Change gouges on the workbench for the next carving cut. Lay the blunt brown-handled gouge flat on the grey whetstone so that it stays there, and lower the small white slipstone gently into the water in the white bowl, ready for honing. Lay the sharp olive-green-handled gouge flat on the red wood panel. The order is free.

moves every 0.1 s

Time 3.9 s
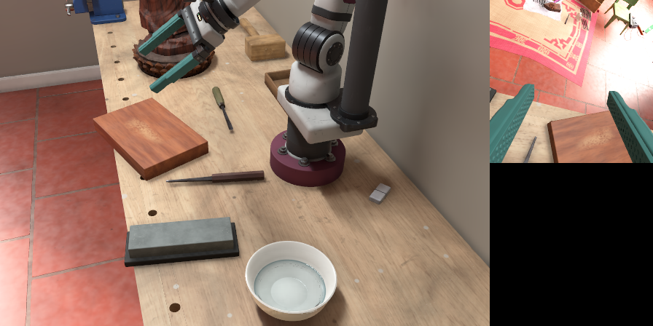C538 R456602445422562496468464588080

R500500500500500500470
R497501507498504500500
R492503519495510499500
R487506532492517499500
R485508542491522499500
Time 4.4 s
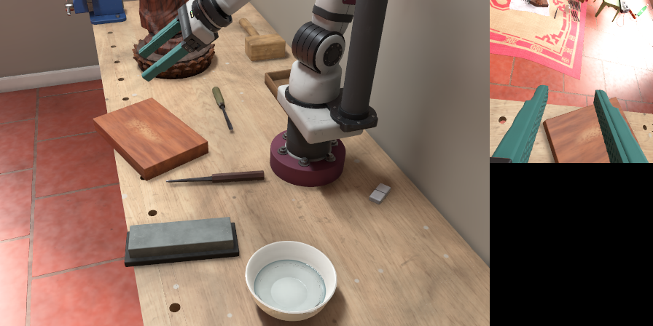C538 R452604455422563504483472595050

R486512549491525498500
R488515552491526498500
R491517554492526499500
R495519555493525499500
R499521554494524498500
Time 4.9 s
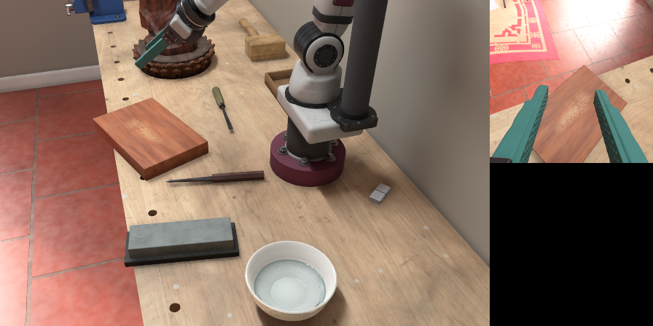C538 R447611479430567524520487597050

R503523553495524498500
R507524553495524498500
R510524551495523498500
R513525550496522498500
R517527548496521497500
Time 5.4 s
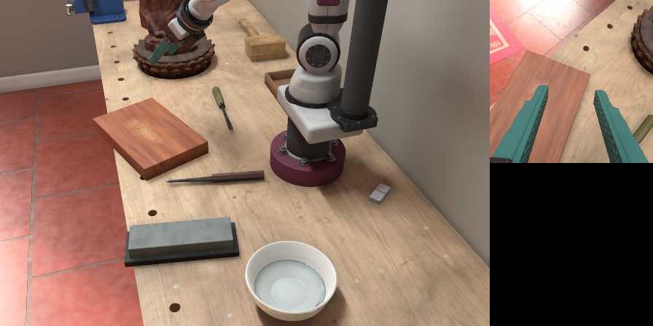C538 R452625508448574542559495581050

R520528546496521497500
R523528545497521498500
R525529543497521498500
R527530541497521498500
R528530539497520498500
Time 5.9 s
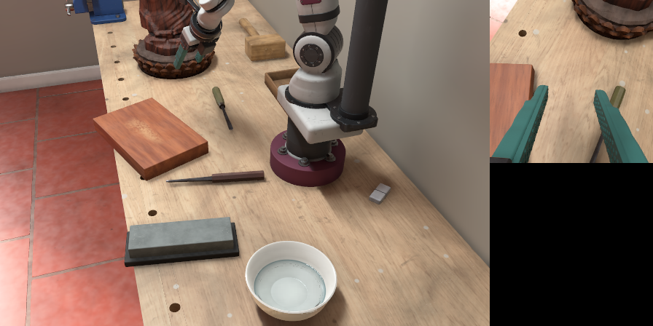C538 R464641530468580551584498555050

R530531536497520498500
R529529532497518499500
R526526527497516499500
R522522521498514500500
R518518517499512500500
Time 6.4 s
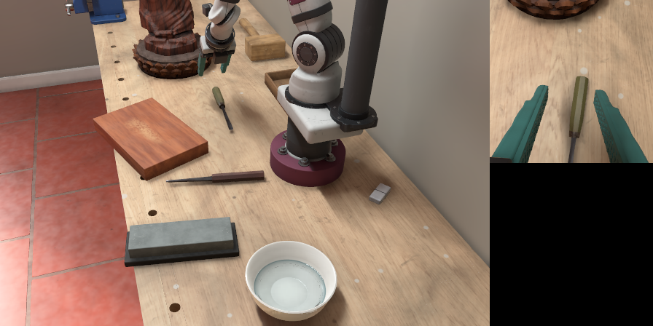C538 R477654544484583553596500529050

R512512511499508500500
hold
hold
R500500500
hold
R500506500
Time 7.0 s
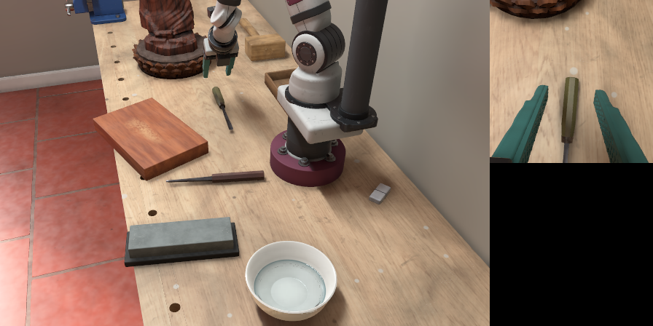C538 R479656546486583553597500525050

R500516500
R501524500
R501527501501501500500
R501526500
R500523499500500500500
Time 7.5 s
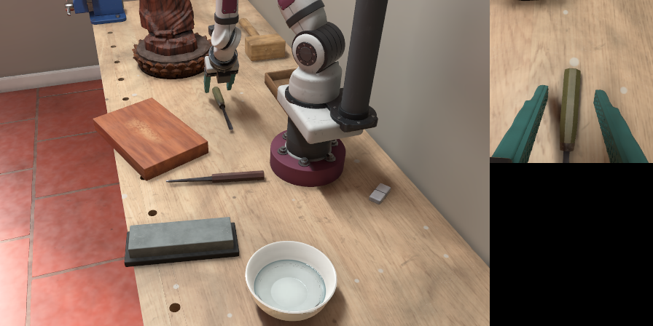C538 R480669547487583554597500524050

R500518500
R500513500
R500508500
hold
hold
R500500499500500500460
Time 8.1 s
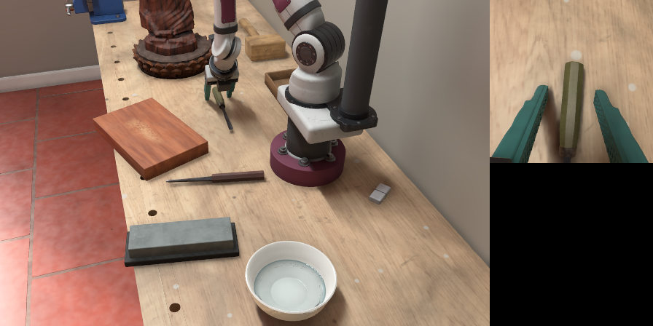C538 R480674547487583554597500524050

R500500499500500500460
R500500500500500500460
R500500500500500500460
R500500500500500500471
hold
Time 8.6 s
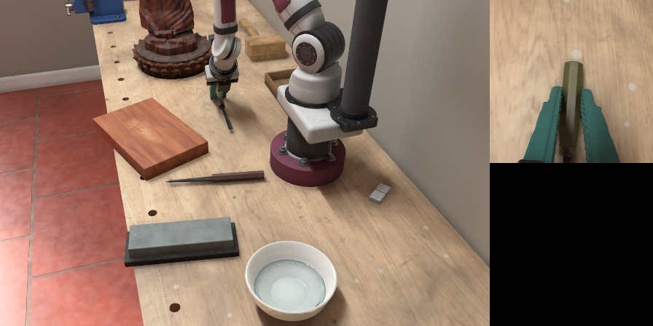C538 R480674546487583554597500524019

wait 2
R499487500
R496473498500499500500
R486463494500497501500
R476461489501496502500
R467462483501494503500
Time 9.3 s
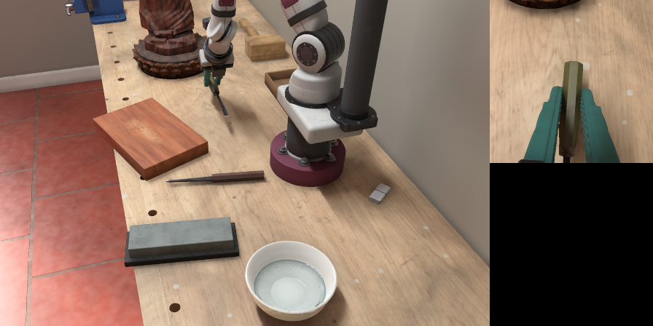C538 R475660544484583554596501527019

R462467478501492503500
R457476474500492503500
R455485470499492502500
R454493467499492502500
R456500465499492501500
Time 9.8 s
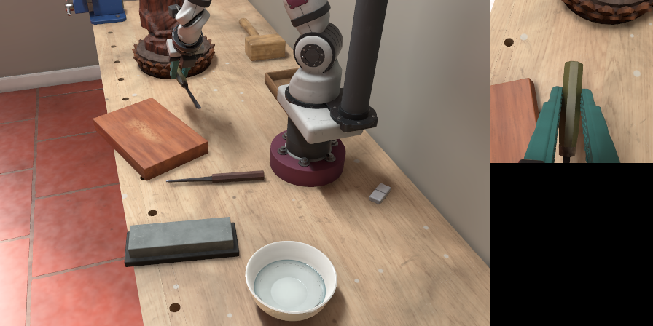C538 R454649530475582552592504539019

R459508464499493500500
R463514464499494499500
R469518468499495498500
R475520473499496498500
R481519478499497498500
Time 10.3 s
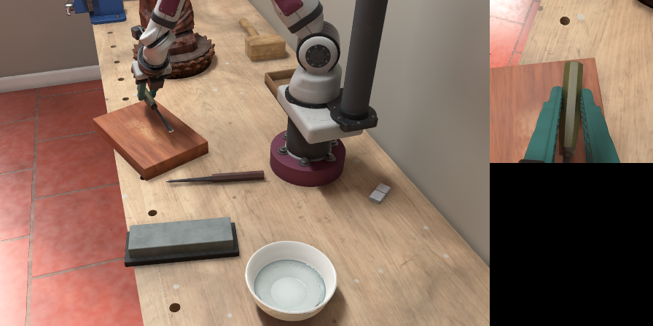C538 R436657514473583549588501547019

R486516483499498498500
R493509491
R497504497
hold
R500500500
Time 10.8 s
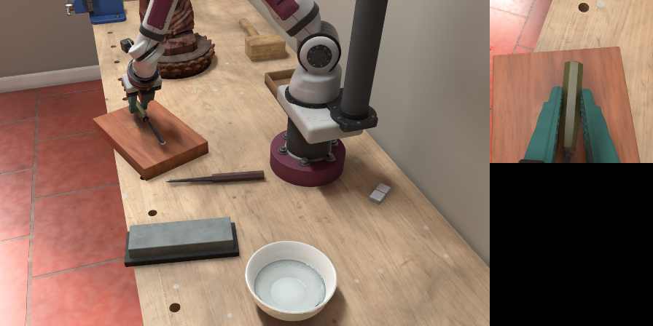C538 R432661509473584548587500549019

hold
R500504499
R500507499501500500500
R500508500
R500507500
R499505500
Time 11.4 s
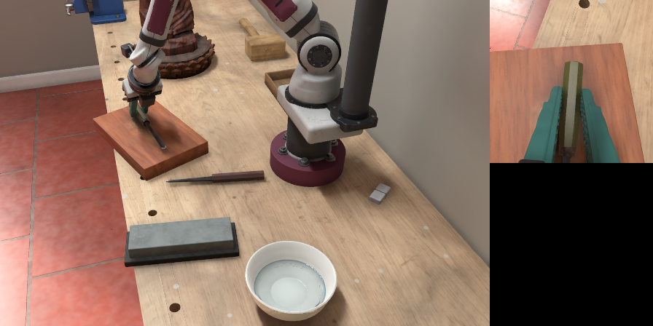C538 R432664509473583549587500549019

R500503500
R500502500
R500501500500500500521
hold
hold
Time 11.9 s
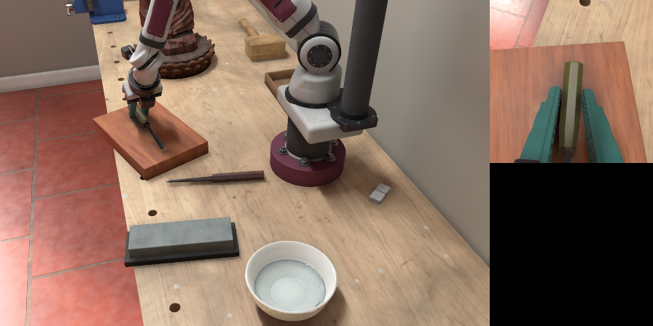C538 R432665509473583549587500549031

hold
hold
hold
R503486495500501500500
R507471490500503501510
R514466480499511503500
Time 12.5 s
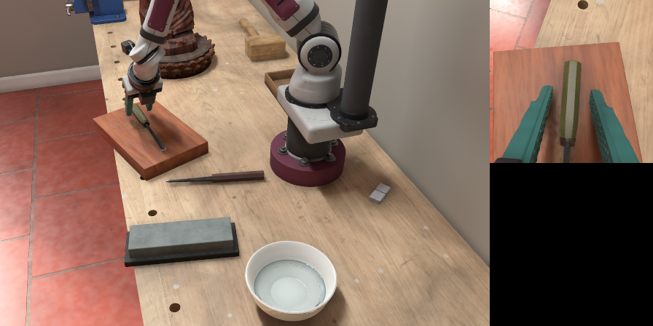C538 R433659507473583549588501547040

R522469471498520503500
R527477465497527503500
R531485464497529503500
R533492465496530503500
R533496467496531502500
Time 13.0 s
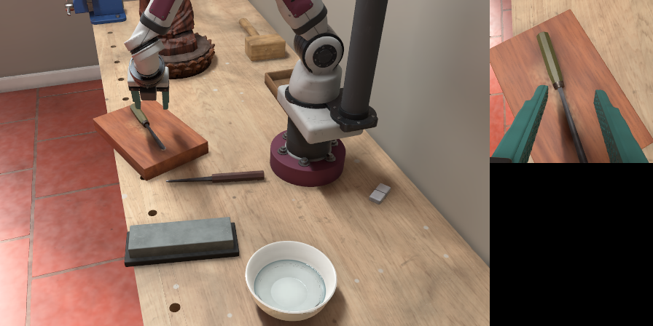C538 R447648490490584554599509505050

R534498468496531501500
R535500469495530501500
R536501471495531501500
R536502472496531501500
R536502474496531500500
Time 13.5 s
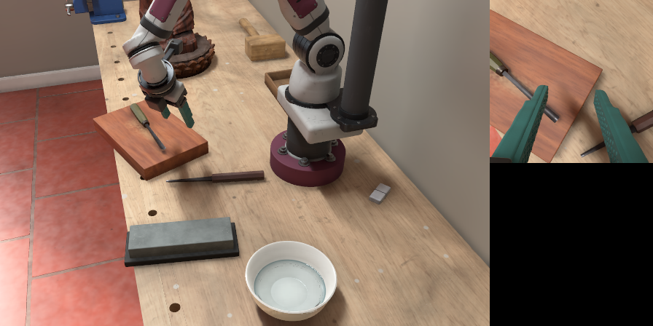C538 R465648475514587547587512453050

R536503475495531499500
R536505477495531498500
R535507478495531497500
R533510481496530496500
R531511483496529496500
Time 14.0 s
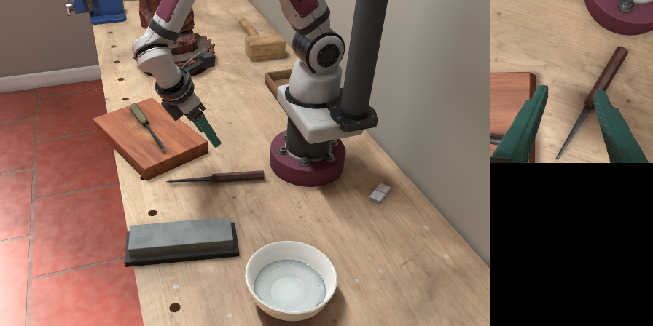C538 R482651463536589527551506414050

R527511485497527495500
R522510488497524495500
R517508491498520496500
R513506493499515497500
R508503496499508498500
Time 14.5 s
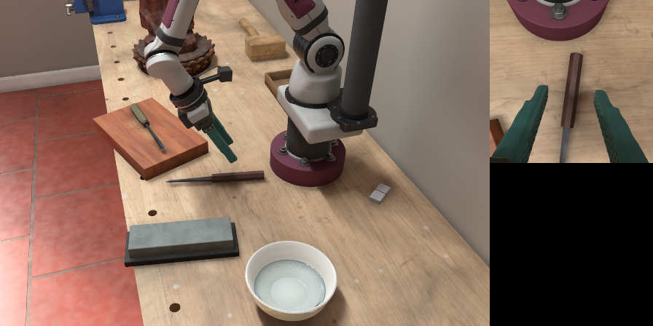C538 R492656458548587509517501401050

R503501499499503499500
R500500500
hold
R500503500
R500516500
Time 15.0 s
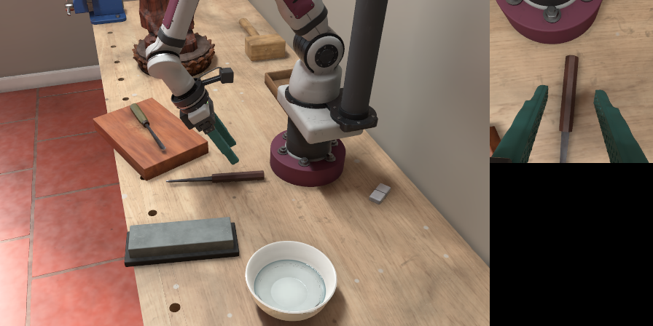C538 R494656457549587506512500401050

R499529500
R499534500
R499531500500501500500
R499524500
R499517500
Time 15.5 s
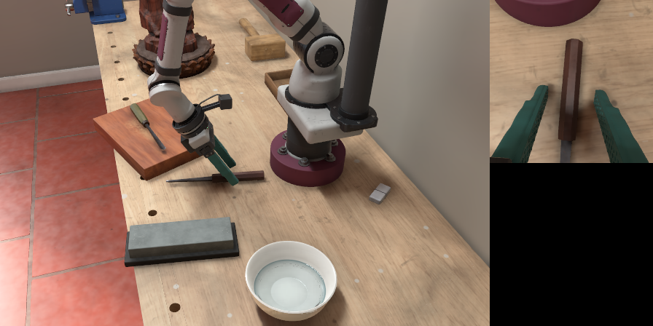C538 R494672457551586506511500401050

R499509500
hold
hold
R500499500500500501460
R500500500500500501460
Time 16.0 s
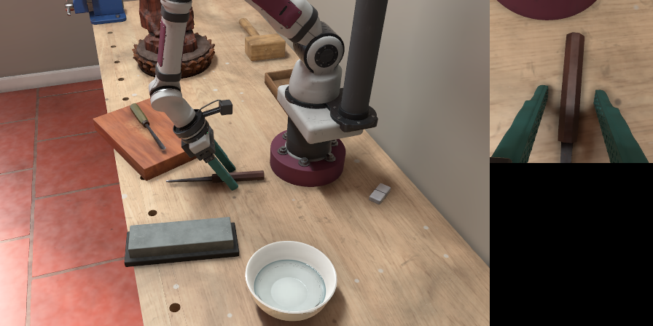C538 R493674457550586505511500401050

R500500500500500500460
hold
R500500500500500500465
hold
hold
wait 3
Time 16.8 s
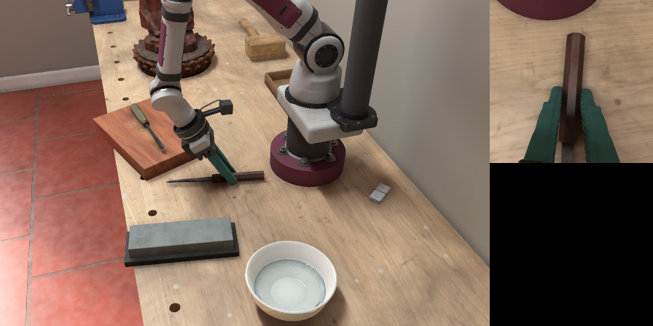C538 R493674457550587505511500401019

R499486498500503501500
R498472494500507501500
R497469489500516502500
R495474485500524502500
R493480483500529501500
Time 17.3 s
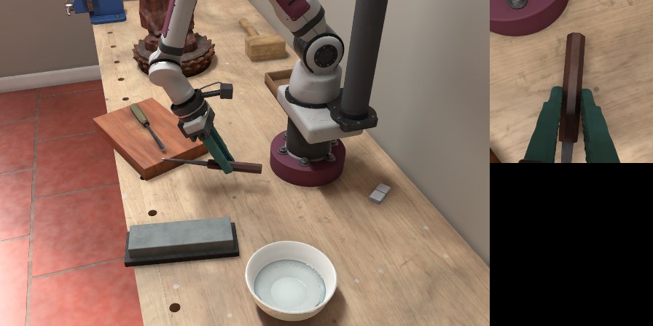C538 R491662452546589493485500401019

R493483482500530501500
R493486482500530501500
R492487482500530501500
R492488482500531500500
R491488481500531500500
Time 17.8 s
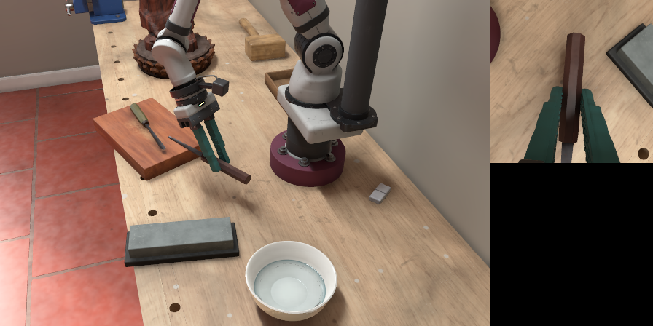C538 R488655444536589474440501420019

R490490481500530500500
R490491481501530500500
R490493481501530500500
R489494481501530500500
R489496481502530500500
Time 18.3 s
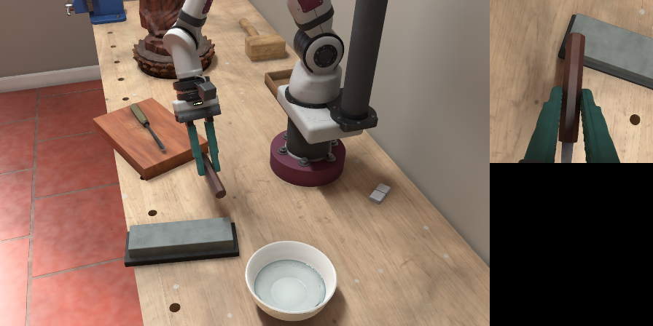C538 R482651433516590460405502468019

R489497481502530500500
R489499481502530500500
R488500481502530500500
R488501481502529500500
R488502482502529501500
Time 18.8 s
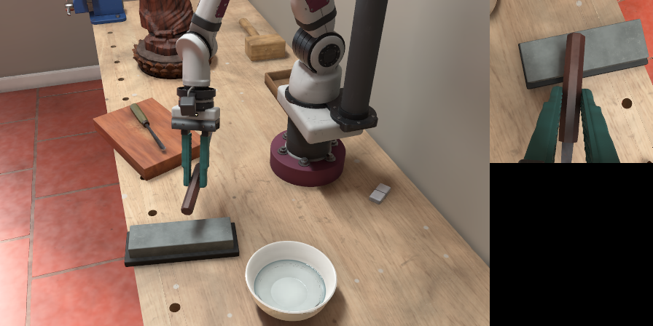C538 R476651423495592462402503521019

R489503483501530502500
R489504483501530502500
R489506484501530502500
R489507484501530503500
R490507486500530503500
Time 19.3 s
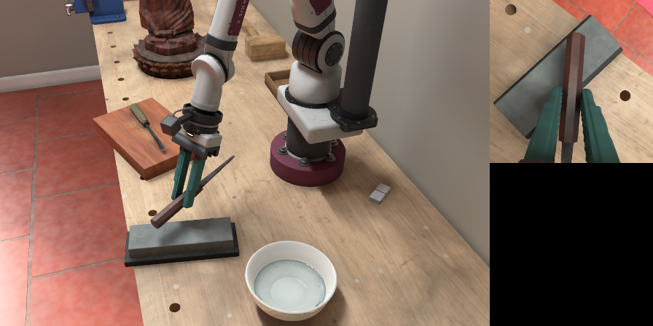C538 R470654415473593473427499569019

R491507486499529504500
R491508486498529505500
R491509486497528506500
R492508488497526506500
R494507491497523505500
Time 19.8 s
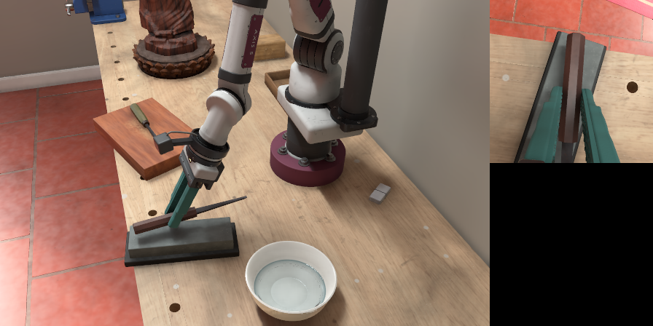C538 R465659409456589488470497595019

R496505494497518504500
R497504495497513504500
R498502497498507503500
hold
hold
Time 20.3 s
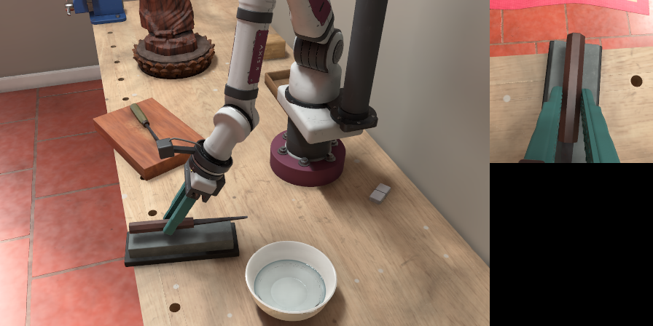C538 R464661407450586493486500599019

R499504500
R499507501500501499500
R499508501
R500507500
R500505500
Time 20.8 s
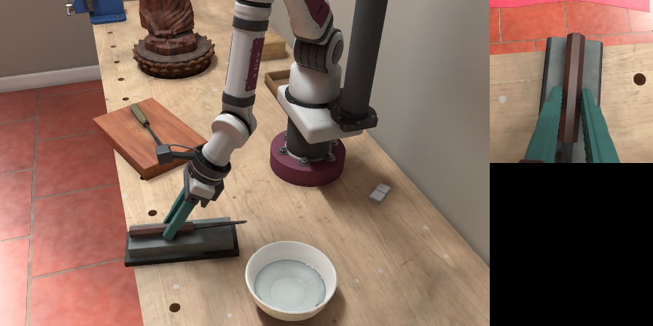C538 R464664407451587494487500599019

R500502500
R500501500
R500501500500500500521
hold
hold
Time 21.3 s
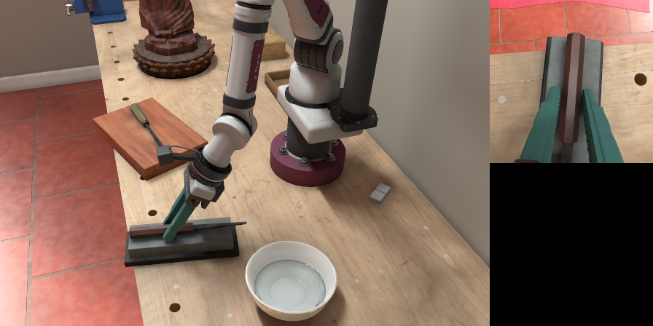C538 R464664407450587493487500599031

hold
hold
hold
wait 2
R505486499499497500500
R512472497498491499516
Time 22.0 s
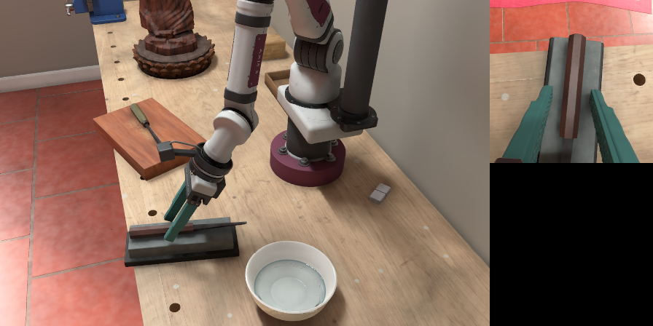C538 R465661407451587491483501599040

R522469491498483497500
R531473486499476496500
R535480484499472495500
R536487484499470495500
R536492486499469495500
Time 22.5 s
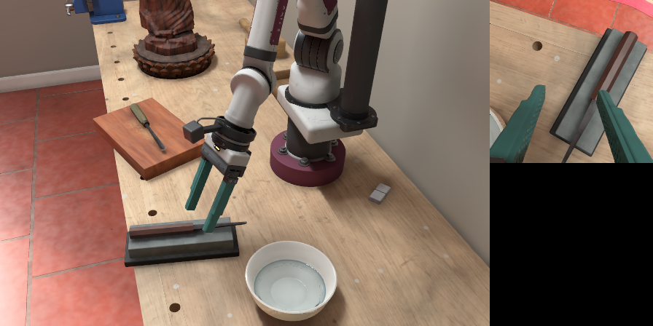C538 R481649400466589470442505581056

R536494488499469495500
R536497490499470495500
R535499492499471495500
R535499493498471495500
R535499494497470495500
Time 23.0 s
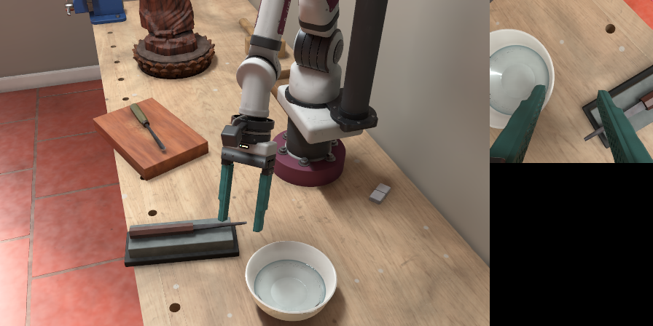C538 R499648395492590457410511542056

R536500496497470495500
R537500498497470495500
R538500500496469496500
R538500502496469496500
R537500505496469496500
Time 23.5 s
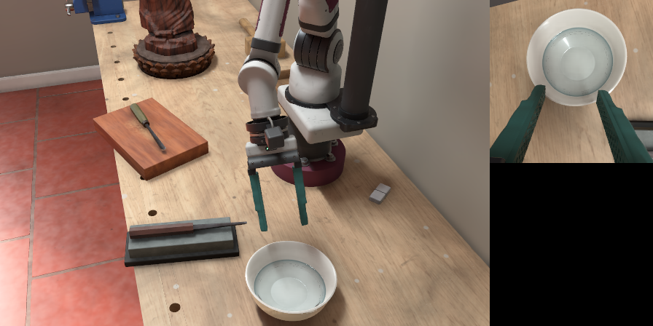C538 R518648395521587456402518489056

R537500507496469495500
R537499509496469495500
R537499511495470496500
R537500513495470496500
R536500515495469496500
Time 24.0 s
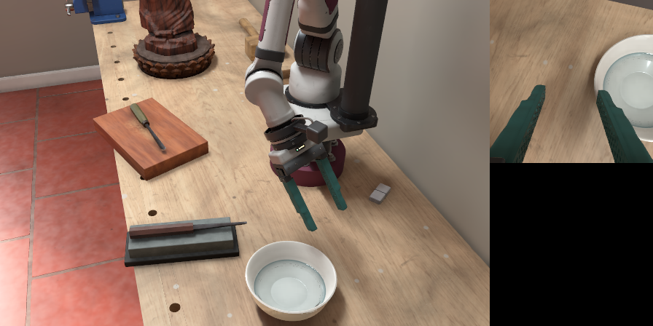C538 R537648400547582467423520440056

R535500517495469495500
R534499519495470495500
R532500521495470495500
R531501522495469495500
R530501524495469495500
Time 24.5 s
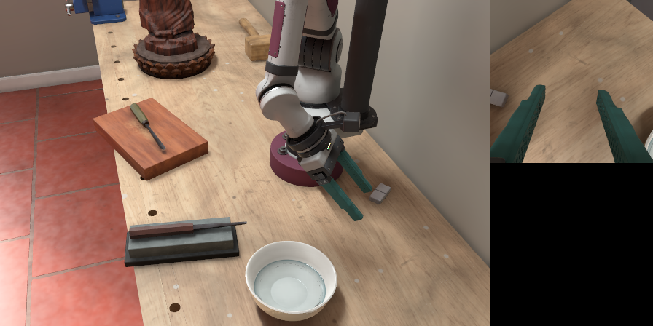C538 R554648410564576490466516407056

R528501526496470495500
R526501527496470495500
R525502529497470495500
R522504531497469495500
R519506533498469495500
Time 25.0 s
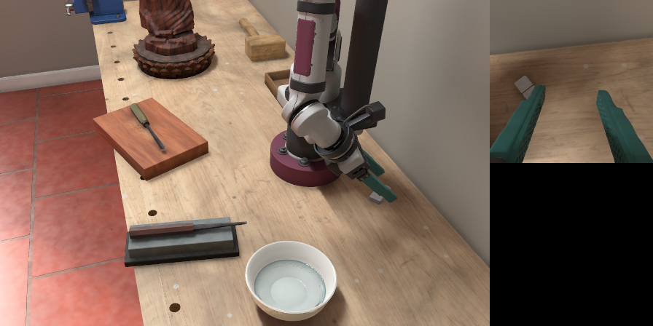C538 R567649425567572521520510402056

R516508534499469496500
R514509536499470497500
R510509535500472498500
R506509531500475498500
R503508525500480499500
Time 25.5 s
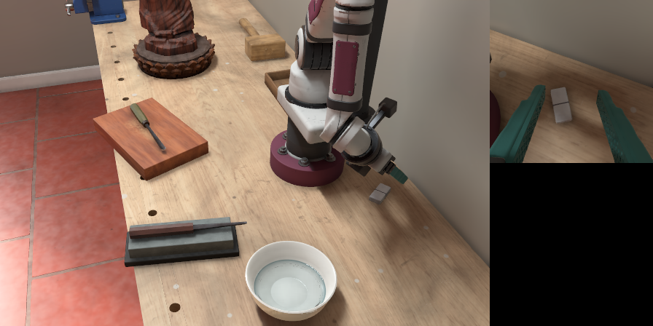C538 R572653440554570547561507421056

R501507520500484499500
R501504512501490500500
hold
R500500501
hold
R500501500
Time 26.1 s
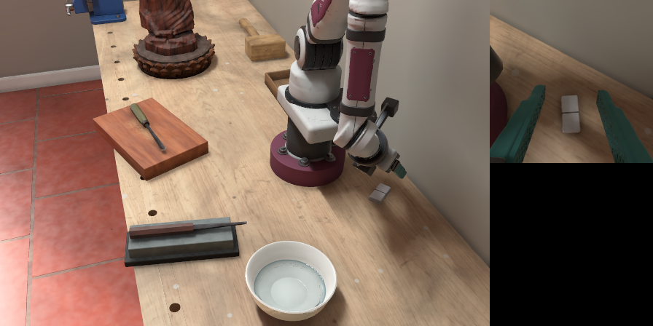C538 R573655446546569556572507431056

R500512500
R499527501499500499500
R499534501
R499532500
R500525500
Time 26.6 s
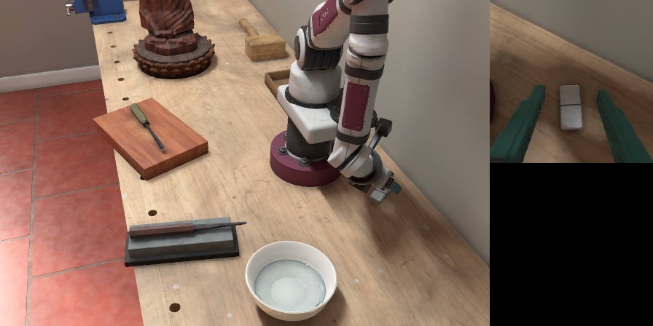C538 R572668446547569556572507431056

R500518500
R500511500
hold
hold
R500499500500500500460
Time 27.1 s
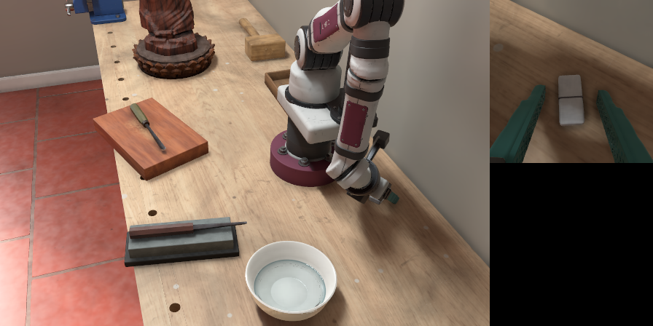C538 R572673446546569555572506431056

R500500500500500500460
R500500500500500500460
R500500500500500500462
hold
hold
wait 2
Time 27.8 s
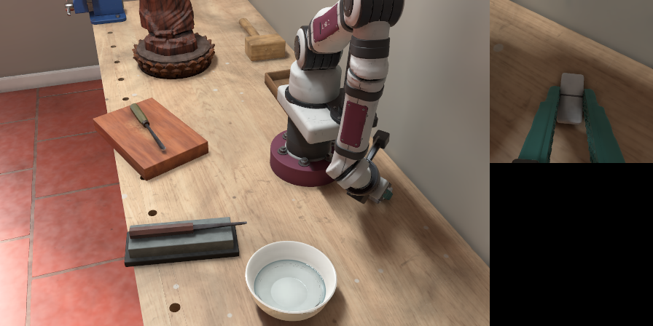C538 R572673446547569555572506431025

R500485497501501501500
R500469493503503502500
R499459482503510501500
R497456471502519500500
R493460461500525499500
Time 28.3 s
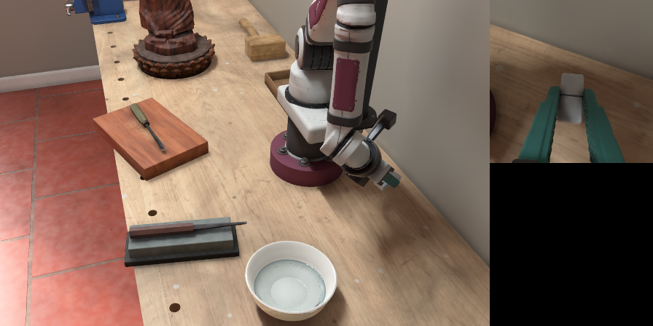C538 R571655437555569547558509419025

R489467456498528499500
R484477452497530498500
R480486450496531499500
R474493449496531500500
R469497451496531500500
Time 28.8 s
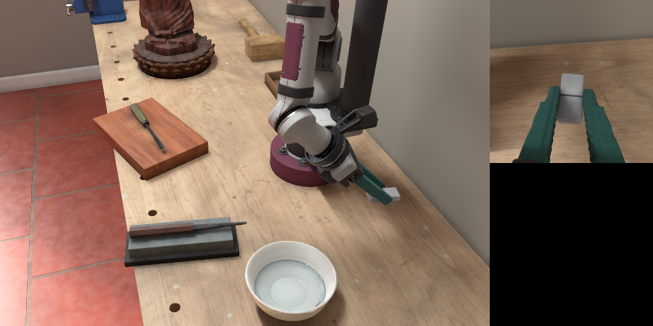C538 R561647412571569509509503400025

R464500454497531500500
R461501456497531501500
R457501459497531501500
R454502463497531501500
R452506467498531501500
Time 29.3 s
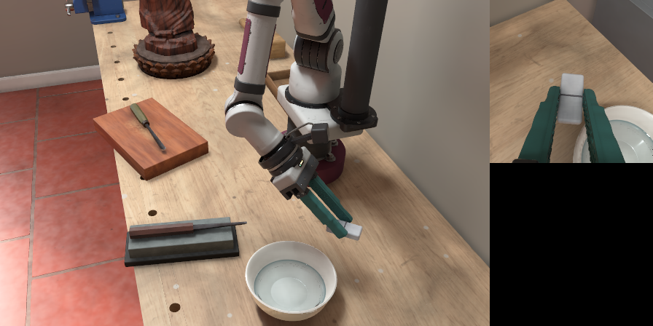C538 R540647392565569468456499410025

R452511471499531501500
R455515478500529501500
R460517483501525501500
R468516488501521501500
R476513492501516501500
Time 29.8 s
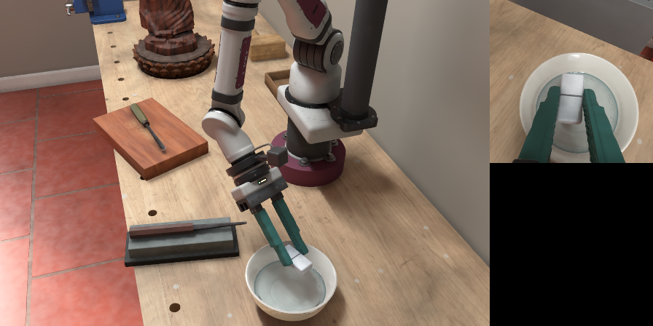C538 R520655382546569444422500437025

R486508496501509501500
hold
hold
R500500500500501500500
hold
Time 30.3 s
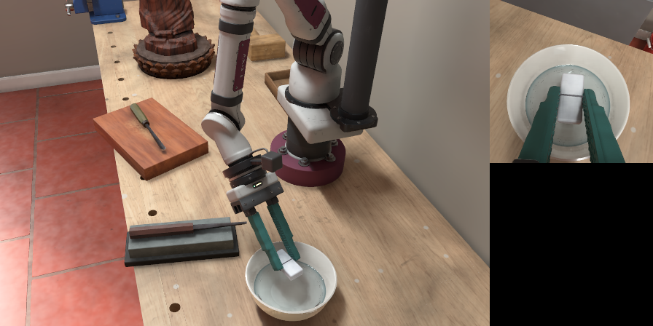C538 R517656381542570442419500442025

hold
R501506499
R502512498
R502515498
R502515498
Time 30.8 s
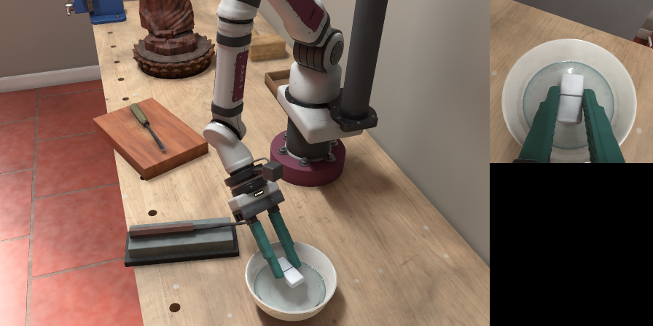C538 R518661381542569442419500441025

R502515497
R502513498
R501511499
R501509499500500500500
R501508498
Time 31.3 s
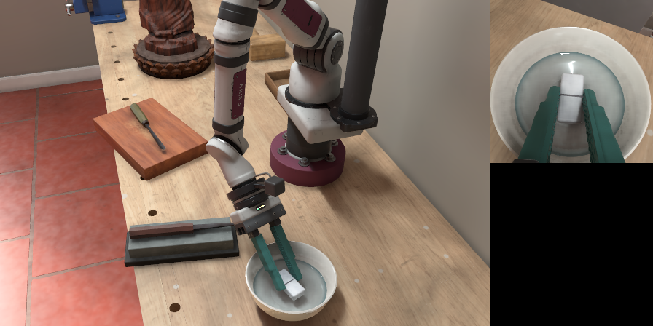C538 R519667380542569442419500441025

R501507498
R501507499
R501506499
R501505499
R500504500
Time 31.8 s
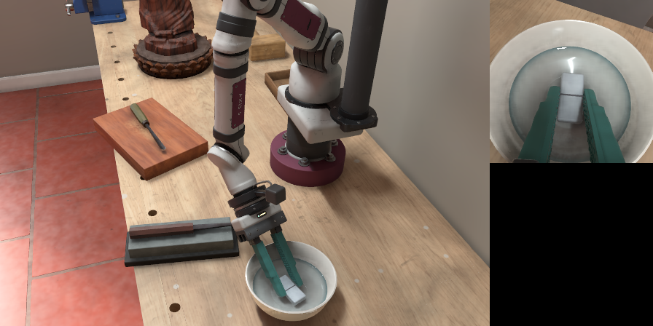C538 R519670379542569442419500441025

R500503500
R500502499
hold
R500501500500500500513
hold
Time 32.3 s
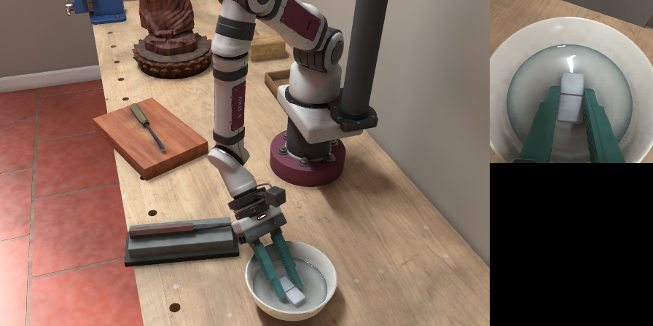C538 R519671379542569442419500441027

hold
hold
hold
hold
R499494502
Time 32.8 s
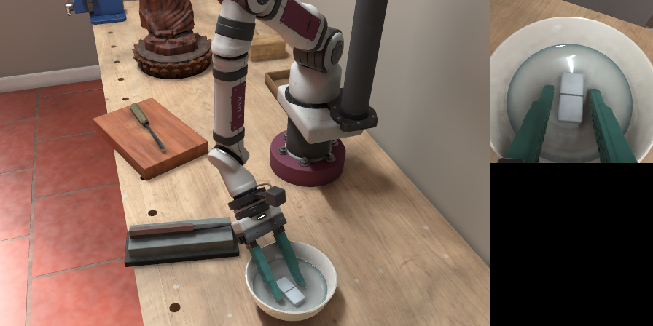C538 R519671379542569442419500441038

R498487504
R496480505
R495475506
R494466508
R493459510500500500540
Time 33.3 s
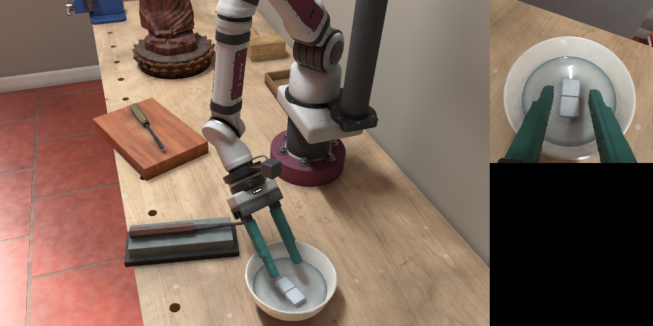C538 R517657382542570442419500442038

R492456511500500500540
R492458511500499499540
R494466509500499499538
R496477506
R498489502
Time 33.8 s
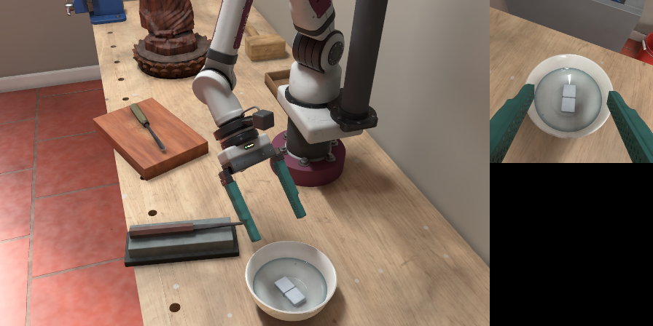C538 R514640387542570442419500441080

R499496500
hold
hold
hold
hold
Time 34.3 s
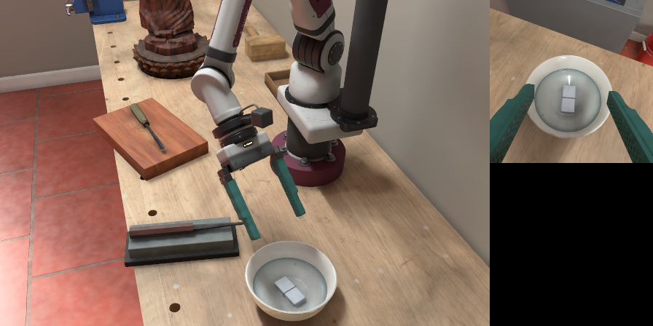C538 R514640387542569442419500441080

hold
hold
hold
hold
hold
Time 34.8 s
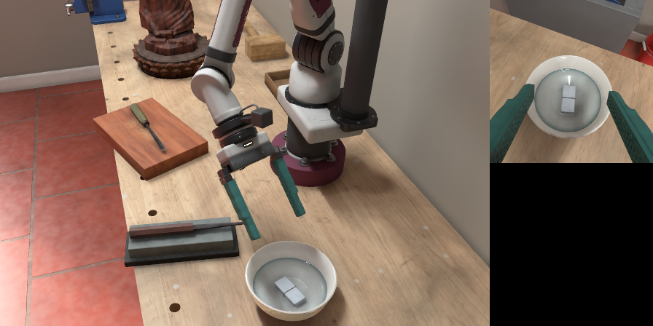C538 R514640387542569442419500441080

hold
hold
hold
hold
hold
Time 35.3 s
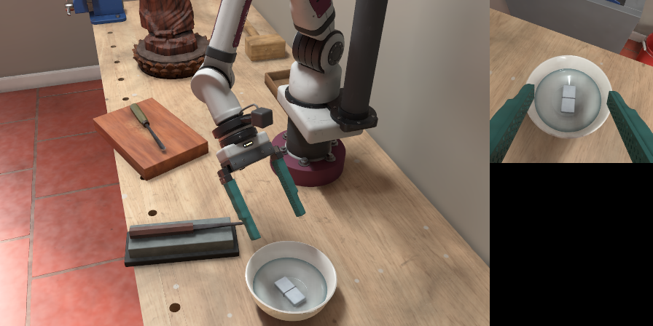C538 R514640387542569442419500441080

done
